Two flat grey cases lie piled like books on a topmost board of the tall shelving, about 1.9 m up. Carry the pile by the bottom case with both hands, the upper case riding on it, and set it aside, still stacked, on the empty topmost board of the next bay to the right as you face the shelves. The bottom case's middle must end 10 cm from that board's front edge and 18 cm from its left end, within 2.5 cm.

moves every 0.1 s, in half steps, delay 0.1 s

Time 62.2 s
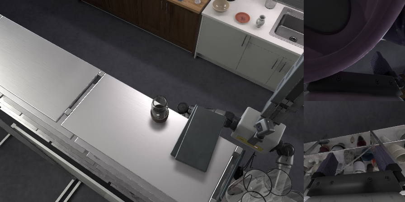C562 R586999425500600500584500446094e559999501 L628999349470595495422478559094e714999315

hold
R498494496500500498500 L506496510
R496484492498502496500 L515490523
R493472486496502494500 L528480543
R491462480494502492500 L539474560
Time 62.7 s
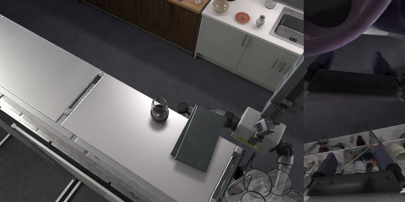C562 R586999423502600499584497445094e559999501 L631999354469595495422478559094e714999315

R489452475493502488500 L549464568502498500500
R489446473491504486500 L555454565506496500500
R489440473491504484500 L553450549514492499500
R493438476489502485500 L546452532524486499500
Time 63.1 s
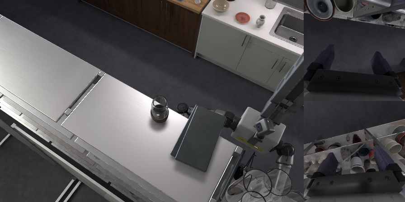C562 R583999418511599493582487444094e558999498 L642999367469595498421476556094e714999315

R495436478489502485500 L541452516532480496500
R495436480489502487500 L541448512536478496500
R497436480489502487500 L543444510534476498500
R499434484487502487500 L546442508532476498500
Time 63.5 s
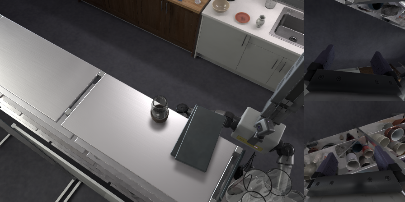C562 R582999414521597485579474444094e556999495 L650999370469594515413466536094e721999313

R501434486487502487500 L546438506532476498500
R501434488487502487500 L544436502532474496500
R501434488487502487500 L542434498530472497500
R504434490487502487500 L538432494528472499500
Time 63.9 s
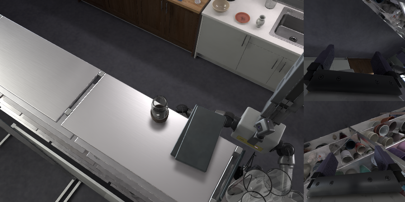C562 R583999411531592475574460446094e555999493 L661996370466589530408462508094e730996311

R506434492487502487500 L532432492526470499500
R508432492487502487500 L528432491526470499500
R508432492487504487500e493498474 L523430487526470499500
R508432494487504489500 L519428485524470501500
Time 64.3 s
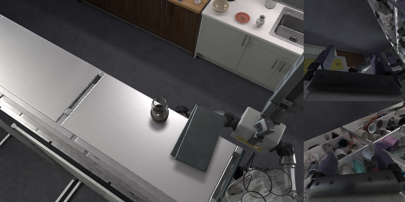C562 R584988409538587467570450449094e553997489 L666984368460584537408463484094e738990309

R510434496487504489500 L513426483524468501500
R512432495487502489500 L509426484526468501500
R512432495487502487500 L507424482526470501500
R512432495487502489500 L505422480526470503500
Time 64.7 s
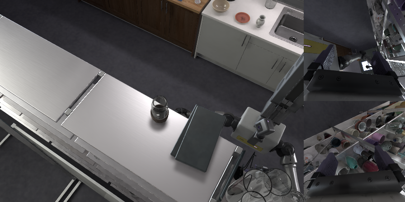C562 R586974408544580459564440452094e552995484 L668968365451576542415468458094e743984308

R512432495487504489500 L503420480526470503500
R514432495487504489500 L501420480526470503500
R514432497487502489500 L499418482526472503500
R514432497489502489500 L499418482528472503500
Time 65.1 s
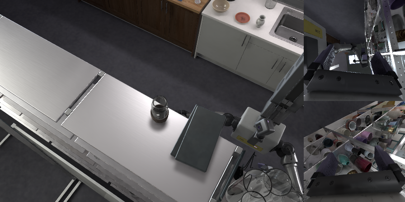C562 R589960408549572451558431456094e550991478 L669951360440567543427476436094e746977308

R514432497489502489500 L497418484530474503500
R512430497487502487500 L497418484530474503500
R512430497487504489500 L495418486530474503500
R514430497489504489500 L495418488530474505500
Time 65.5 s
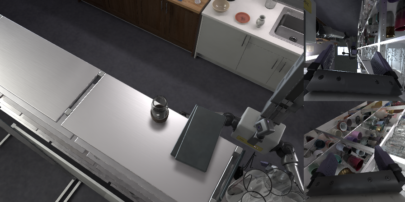C562 R591946407554564445551423461094e549986472 L668934357431557545441491420094e747969309

R514432497489504489500 L494420490530476505500
R514432495489502489500 L494420494530476503500e502458506
R512432495487502489500 L494420496532476502500e502454508
R514430495487504489500e500470464 L494420498532476502500e502456508
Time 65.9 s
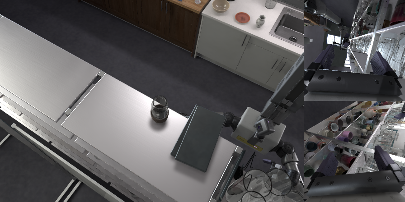C562 R594932407557555439544417466094e549980465 L667918356422546543456509411094e747960310

R512430497489506489500 L494422500532478504500e500456510
R514430497489504489500 L496420502532478504500
R512430495489504489500 L496420502534478504500
R514432495492504490500 L498420504534478502500
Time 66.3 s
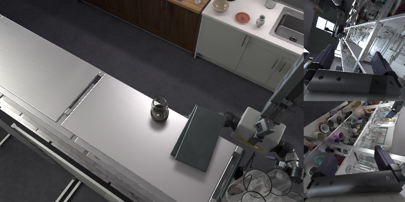C562 R597917406559545433536411471094e549972458 L666901356415534539470530409094e747951312

R514430495492504490500 L498420504534478502500
R514430495489506489500 L500416506534480504500
R514430495489506489500 L502418506534480504500
R514432497490506491500 L504418508534480504500
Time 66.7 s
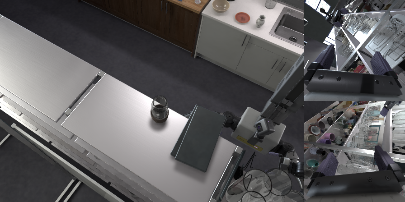C562 R600903405559537429528407476094e551963453 L666884357409524533482551416094e746941316

R514432495490506491500 L504418510534480504500e507444528
R514430495490506491500 L504418510534480504500e507444530
R514430495490506491500 L505422512534480502500e506446532
R514430495490506491500 L503424514534482502500e502446532
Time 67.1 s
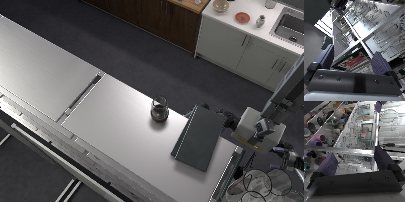C562 R603889404559528424521404482094e553954449 L667868359404515525492570429094e747930322

R514432495490506491500 L501428516536482502500
R516430495492506490500 L497434518536482502500
R516432495492506490500 L493442520536482502500
R514430495490506491500 L487448523536482502500
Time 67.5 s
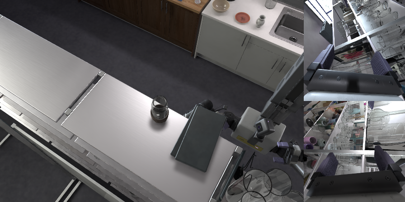C562 R606874403557519420514402487094e557944446 L666854363402508515499586449094e747919329

R514432495490508491500 L481456527536482502500
R514432493490508491500 L476464531536480502500
R514432495490508491500 L470472536536482504500
R514430495490508491500 L464478540536482504500
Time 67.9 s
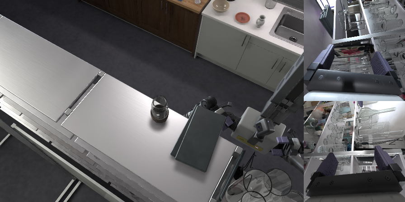C562 R609860402554510416507401493094e562935444 L661846369400504504503596472094e745910337

R514434495492510490500 L458488542534484504500e488464541
R514440495492508492500 L456496544530486507500e488468539
R510452498494506494500 L462500538526488507500
R508464498494506494500 L469502530520492505500
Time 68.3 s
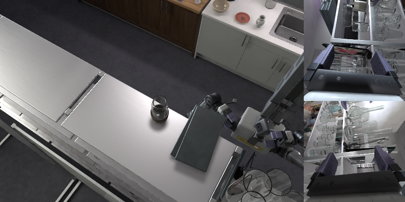C562 R611848401549502413502400498094e568926443 L653845378400501494501600495094e742904345

R506478500 L481502517512496503500
R504490500 L490502508
hold
hold
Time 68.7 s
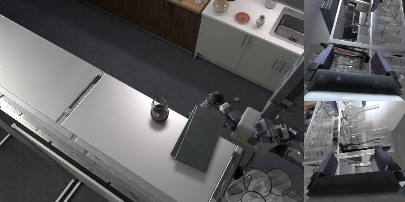C562 R612845401548500412500400500094e569924443 L650845380400500492500600500094e741903346

hold
B500496500
B500486500
B500471500
B500457500
B500445501
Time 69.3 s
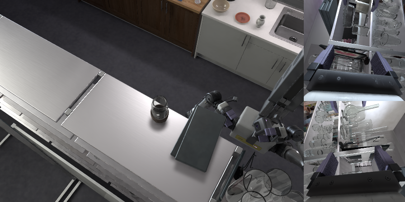C562 R606845405548500412500400500094e561924448 L644845384400500492500600500094e732903351

B501438501
B501435501
B500436500
B499441500
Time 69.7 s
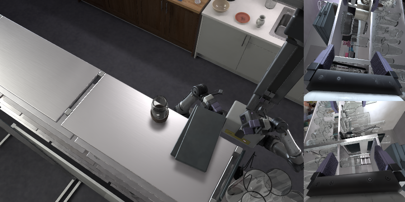C562 R584845418548500412500400500094e539924462 L623845397400500492500600500094e710903366

B500449500
B501461501
B500475501
B500489500
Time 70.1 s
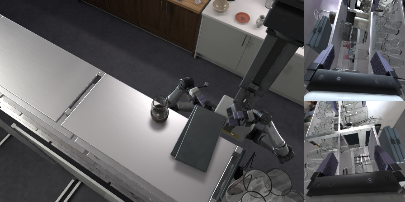C562 R568845429548500412500400500094e524924471 L606845408400499492499600500094e696903375

hold
hold
hold
hold
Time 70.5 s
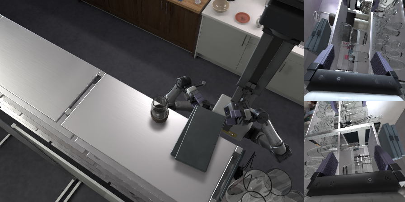C562 R567845430548500412500400500094e524924471 L605845409400500492500600500094e696903375

hold
L500500500
hold
hold
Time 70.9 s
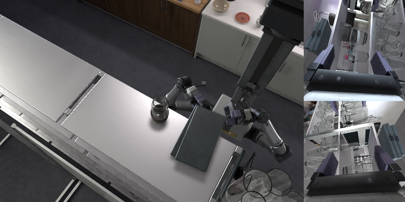C562 R567845430548500412500400500094e524924472 L605845409400500492500600500094e696903375

R500498500 L500496500
R500490500e500490500 L500488500e500488500
R500476500e500476500 L500478500e500476500
R500464500e500464500 L500464500e502464498
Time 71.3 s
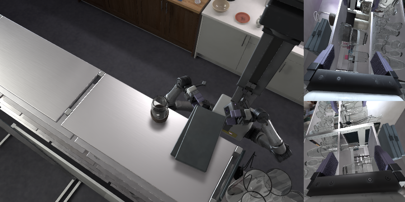C562 R567844430548500412500400500094e524922472 L605843409400500492500600500094e695901375

R500454500e502456500 L500456500e498458500
R500446500e506446500 L500444500e494452504
R500446500e506448500 L500446500e496452504
R500452500e502452500 L500452500e500454502
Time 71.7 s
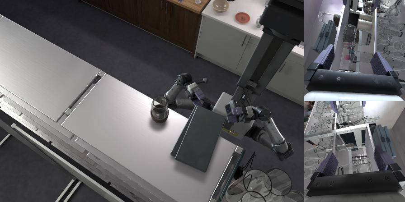C562 R567834430548500412500400500094e525912472 L605833409400500492500600500094e695891376

R500456500e500456500 L500458500e502456500
R500456500e500456500 L500456500e500456500
R500456500e500456500 L500456500e500456500
R500460500e498460500 L500458500e500458498
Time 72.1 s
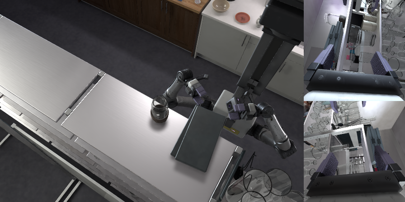C562 R567824430548500412500400500094e525902471 L605824409400500492500600500094e695882376

R500460500e498458500 L500458500e500458498
R500458500e498458500 L500458500e500456500
R500454500e502454500 L500456500e500456500
R500456500e500456500 L500458500e502456500
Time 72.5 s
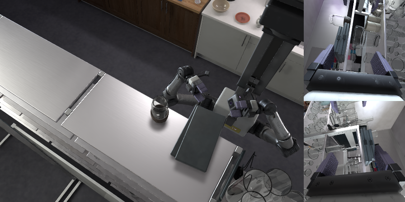C562 R567816430548500412500400500094e525894471 L605815409400500492500600500094e695873376

R500458500e498458500 L500458500e502456500
R500456500e500456500 L500456500e500456500
R500456500e500456500 L500456500e500456500
R500460500e496460500 L500460500e502458498
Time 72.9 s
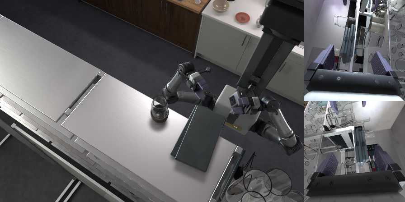C562 R567806430548500412500400500094e525885471 L605806409400500492500600500094e695864376

R500472500e490470500 L500470500e506462494
R500484500e492482500 L500484500e504476494
hold
hold
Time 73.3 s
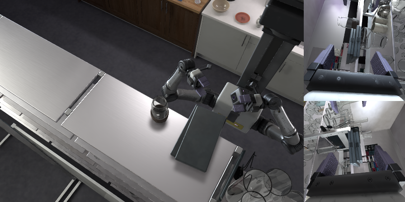C562 R567801430548500412500400500094e524880472 L605801409400500492500600500094e696859375

R500498500
hold
L500498500
R498502494500502500460 L496502496500498500460
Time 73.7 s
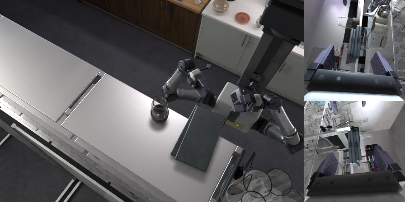C562 R567801430548500412500400500094e524880472 L605801409400500492500600500094e696859375

R493508484500506500460 L486508491500494500460
R489514473500512500460 L475514481500490500460
R484518463500516500460 L467516476500486500500
R482518455500518500464 L464518470500484500500
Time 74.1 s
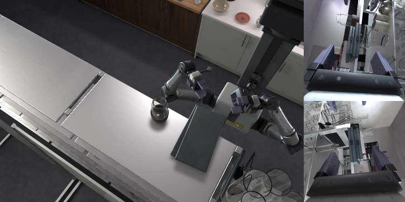C562 R565804425541500409500400500074e523882471 L601804406401500486500600500085e694859375

R480518455500518500500 L464516466500482500462
R478514457500518500500 L470512463500484500500
R478508463500516500500 L474508467500486500500
R485504473500512500500 L483504475500490500500e496496506
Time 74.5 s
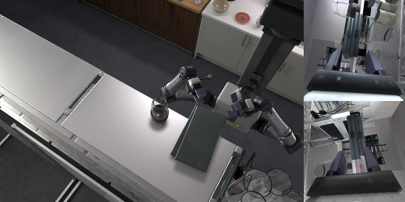C562 R560807416530500405500400500047e522884470 L594806399403500475500600500049e691859375

L491502486
R498500496
hold
hold
R496500490 L496500490
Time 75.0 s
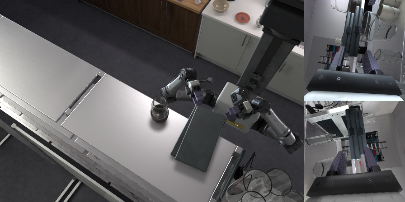C562 R559807414528500404500400500047e522884470 L593807397404500473500600500047e691859376

R489500481 L489500481
R485500475 L485500475
R485500475 L485500475
R489500479 L487500477
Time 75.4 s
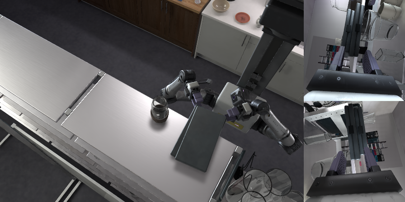C562 R557807410528500404500400500047e522885468 L591807393404500473500600500047e689860374

R489498483500500500460 L489498483500500500460
R491498488500500500460 L493498488500500500460
R496500492500500500460 L496500492500500500460
R498500496500500500460
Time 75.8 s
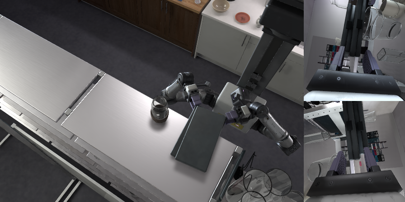C562 R555807407528500404500400500038e523885466 L589806390404500473500600500047e688861374

R500500498500500500466
L500500500500500500460
hold
hold
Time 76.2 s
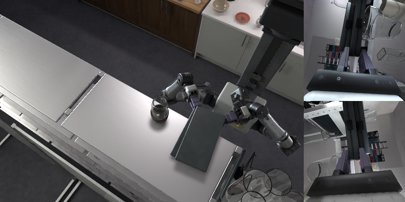C562 R555807407528500404500400500026e523885466 L589807389404500473500600500027e688861373

R500498500
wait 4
R500498500 L500496500
hold
hold
hold
R502494500 L500492500
R502488500 L500486500
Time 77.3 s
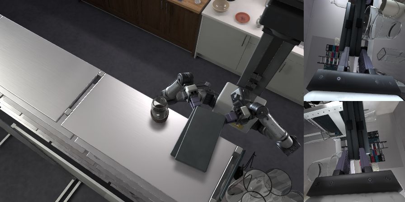C562 R555806407528501404500400499026e523884466 L589806389404501473500600500027e688861374

R502480500 L500478500
R500474500494500502500 L500472502
R500472500 L500470502492500504500
R500472500 L500470502
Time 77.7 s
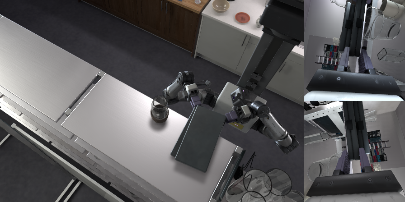C562 R555803407528503404498400497026e526880466 L589803389404503473502600503027e685859376

R502480500 L500480500490500506500
R500486498 L500486500
R500492500
hold
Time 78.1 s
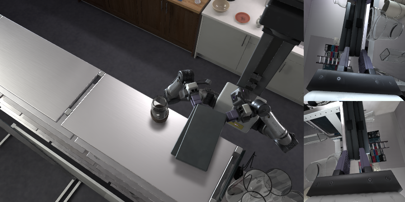C562 R555800407528502404499400498026e528879465 L589800389404502472502600502027e685858377

hold
R500490498e494498504 L498490498e508494498
R500478498e494488504 L498478498e508482500
R500464500e494474502 L500464500e506470498
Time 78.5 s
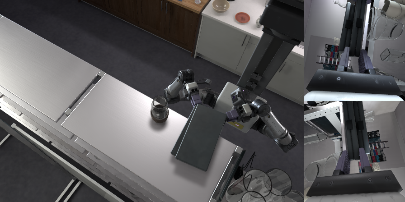C562 R555799407528502404499400497026e527877466 L589799389404502473502600502027e685856378

R500454500e496466498 L500454500e504462498
R500444498e500456498 L500444500490500506500e500456500
R500442498488500507500e502454498 L500440500488500509500e498454502
R500446500e500458498 L500444500e498458502
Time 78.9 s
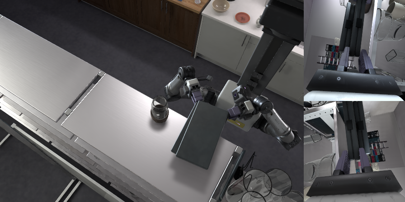C562 R555789407528501404499400499026e528868466 L589789389404501473501600501027e685848378

R500456500e498464498 L498454500e500462500
R500460500e498464498 L498458500e500462498
R500460498e496466498 L500458500e500462496
R500458498e496464498 L500456500e500462496
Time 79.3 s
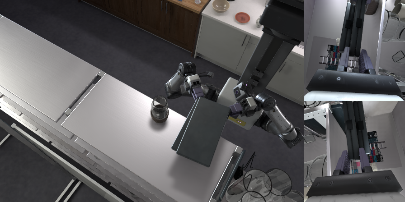C562 R555781407528501404500400499026e528860466 L589781390404501473501600500027e685840379

R500458498e496464498 L500456498e502462496
R500458500e496464498 L498458500e502462498
R500458500e496464498 L500458500e502462498
R500460500e496466498 L500458500e502462496
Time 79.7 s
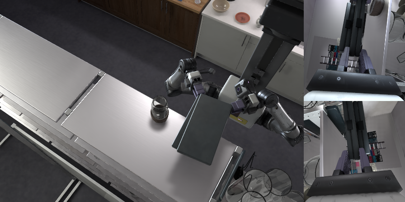C562 R555773407528501404500400499026e528852466 L589773390404501473500600501027e685832379

R500460498e494466498 L500458500e502462496
R500460498e496466498 L500458500e502462496
R500458500e498466498 L500458500e500462498
R500460500e498466498 L500458500e500464498
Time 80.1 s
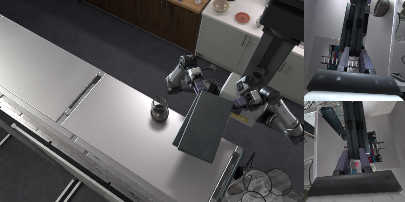C562 R555766407528501404500400499026e528844466 L589766389404501472501600501027e685824379

R500460500e496466498 L498458500e500464496
R500460498e496466498 L500458498490500506500e502462496
R500462498e494468498 L500460500e502464494
R500470500e490474498 L500468500e506466492
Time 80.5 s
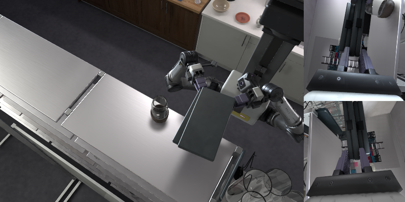C562 R555757407528500404500400500026e528837466 L589757389404500472500600500027e685817378

R500482500494502502500e488488499 Le507478490
Re492498498
hold
hold
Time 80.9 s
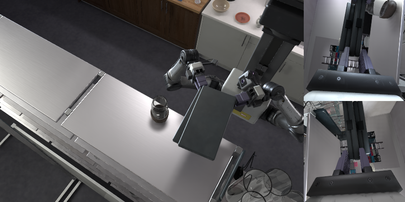C562 R555757407528501404500400499026e527835466 L589757389404500473500600500027e686814377

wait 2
B500498500
B500493500
B500486500
L498492500 B500479500
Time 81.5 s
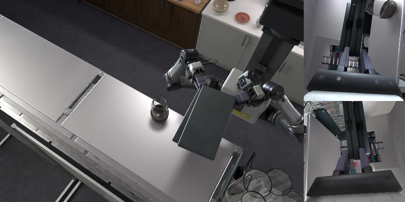C562 R554757408528501404500400499026e525835467 L588757390404500473500600500027e684814379

B500472500
B500465501
B500459501
B500454501
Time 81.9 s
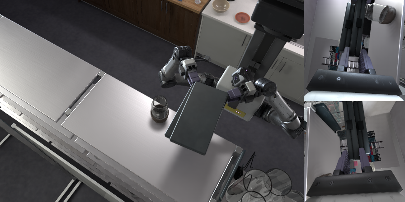C562 R544757414528500404500400500026e513835474 L578757397404501473500600500027e672814386

B500448500
B500443500
B500438500
B500435501
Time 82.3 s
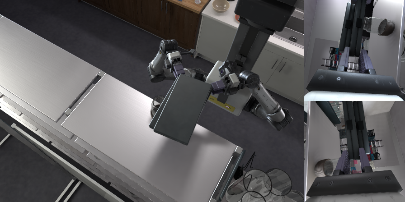C562 R525757426528500404500400499026e494835487 L559756409404501472500600500027e653814398

B499431501
B499428501
B500425501
B500424501
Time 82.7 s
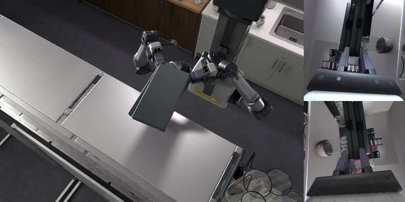C562 R502757441528500404500400499026e470835502 L536757424404501472500600500027e629814415

B500423501
B500423501
B500423501
B499424500
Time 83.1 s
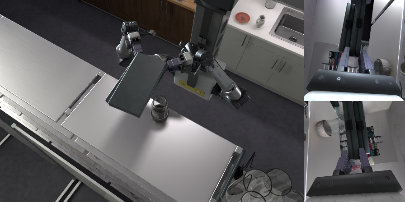C562 R475757458528500404500400499026e443835519 L509756441404500472500600500027e602814432

B499425500
B500427501
B500430501
B499433501
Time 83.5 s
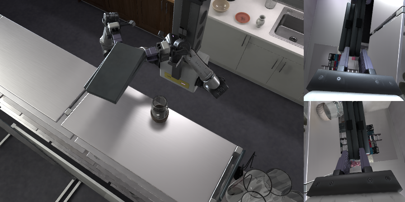C562 R449757474529500404500400499026e417835535 L483756457404500472500600500027e577814448

B499437500
B500442501
B500447501
B499452501
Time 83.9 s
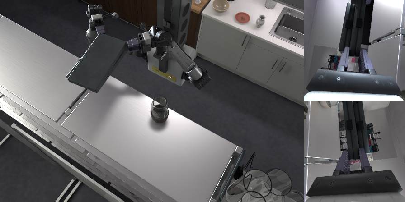C562 R428757488529501404500400499026e397835548 L462756471404500472500600500027e557814461

B499457500
B500463500
B500470500
B500477500
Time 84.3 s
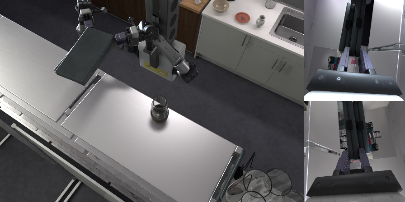C562 R414757497529500404500400499026e384835557 L448756480404500472500600500027e543814470

B500484500
B500490500
hold
hold
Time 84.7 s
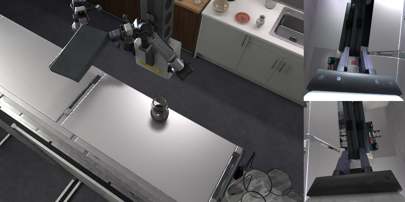C562 R409757500529501404500400499026e380835559 L443756483404500472500600500027e539814472

hold
R490500502496502502500 L488500503492500504500
R476504507494502502500 L474504507492502506500
R461510514492504504500 L456510510490502506500
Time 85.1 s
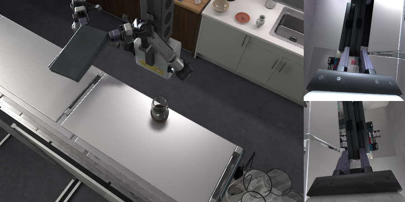C562 R408757501529501404499400499026e379836560 L442757484404501472501600501027e538814472

R451512516 L447512513490504506500
R439520521492506502500 L435520515490504506500
R435526521494506502500 L431526517492504504500
R433532523494506502500 L429532518492504504500e458506506
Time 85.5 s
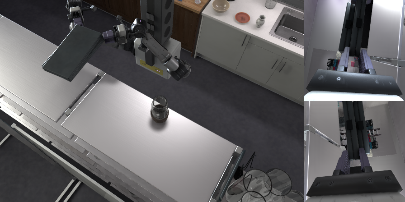C562 R397761505526500403500400500026e373842564 L430761487403500474500600500027e530816473

R435536519494504502500 L433534515492504504500e462506506
R439540519492504502500 L435540515e466510502
R445546519 L441546515490504506500e468514494
R451554516494504504500 L447554515e473516489
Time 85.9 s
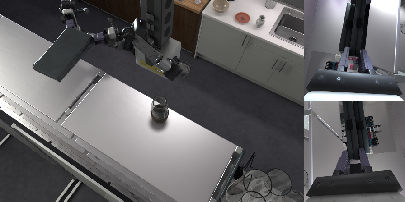C562 R383770509523500403500400500026e366851569 L417770490403500477500600500027e522818474

R457560514 L455560512492502504500e479518487
R464564510494502502500 L462564510e485518483
R472568507 L472568507492502504500e491520478
R482568505 L480568505e497522474
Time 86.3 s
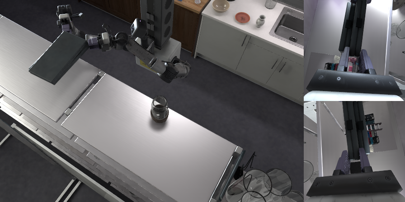C562 R375785512521501402500400499026e360864576 L407785492402499478499600500027e519821470

R488568503 L488568503e499522474
R494558500 L494558502e499522474
R496548498 L496550500e493530470
R498536498 L498538500e484538469
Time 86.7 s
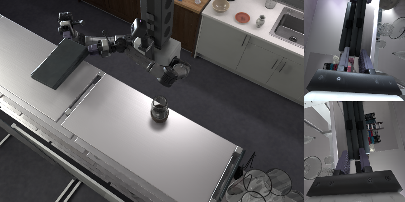C562 R373798512521501402500400499026e357876583 L406798493402499478499600500027e518826465

R498528500 L498530500e478542469
R500520500 L498520500e481536475
R500514500 L498514500e485530481
R500508498494500502500 L500508500494502502500e487524487
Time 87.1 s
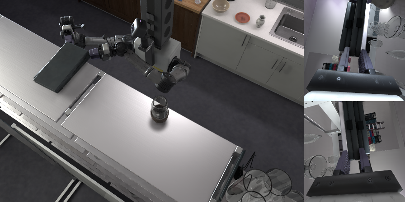C562 R373804512521501402500400499026e356881586 L405804493402500478500600500027e514833460

R500502498 L498504500e488520491
R498500498496500502500 L498500500e492510494
hold
hold
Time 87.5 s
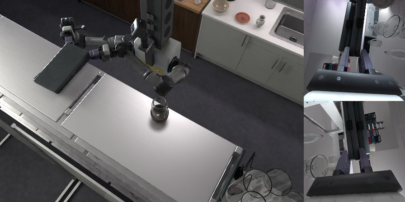C562 R373806512521500402500400500026e356881587 L405806493402499478499600499027e513836459

hold
R500500498500500500521 L500500500502502498521
hold
hold
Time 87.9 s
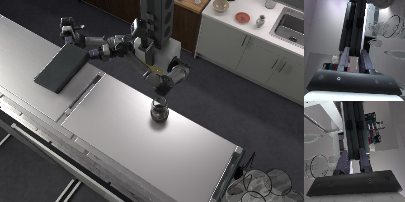C562 R373805512521500402500400500026e356881587 L405805493402499478499600500027e513836459

hold
hold
R500500500
hold
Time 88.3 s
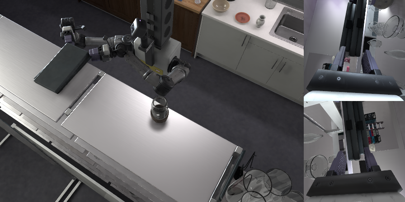C562 R373806512521500402500400500047e356882587 L405806493402500479500600500048e513836459

hold
R500500502500498500540 L502500500500500500540
R497498512500496500540 L512500503500504500540
R493498526500492500540 L526498507500508500538
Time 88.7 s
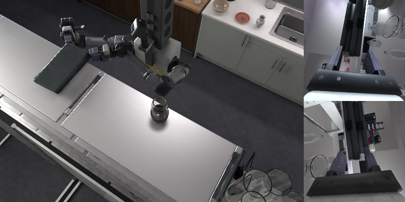C562 R372806513522500403500400500048e356882587 L406806493402500480500600500066e513836458

R490496543500486500540 L542496508500514500500
R489496555500482500537 L555496511500518500500
R487496561500482500500 L561496513500520498500
R487496561500482500500 L559496513500518498500e551506477
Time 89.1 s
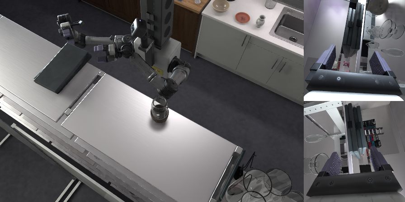C562 R370805523533500406500400500084e356883591 L417805495400500491500600500094e521838453

R488496549500484500500 L549496510500516500500e543504484
R492496534500488500500 L536496508500512500500
R497498518500494500500 L520498505
L506500502500502500500
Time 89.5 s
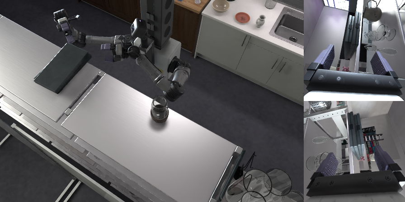C562 R368804531541500409500400500094e356884593 L425804497400500499500600500094e528839451

hold
R500500500
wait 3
R498502500 L498500500
hold
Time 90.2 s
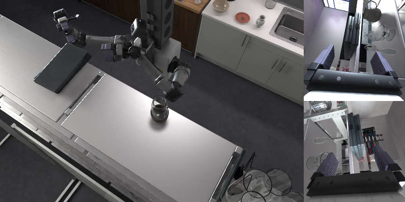C562 R368804531541500409500400500094e356884593 L424805497400500500500600500094e528839450

hold
hold
hold
hold
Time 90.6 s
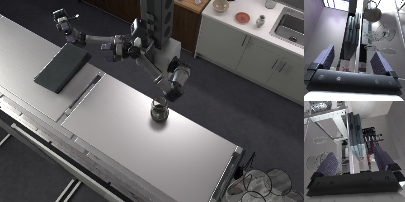C562 R368805531541500409500400500094e356884593 L424805497400500500500600500094e528839451

hold
hold
hold
hold
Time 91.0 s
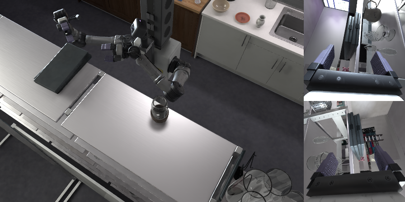C562 R368805531541500409500400500094e356884593 L424805497400500500500600500094e528839451

done
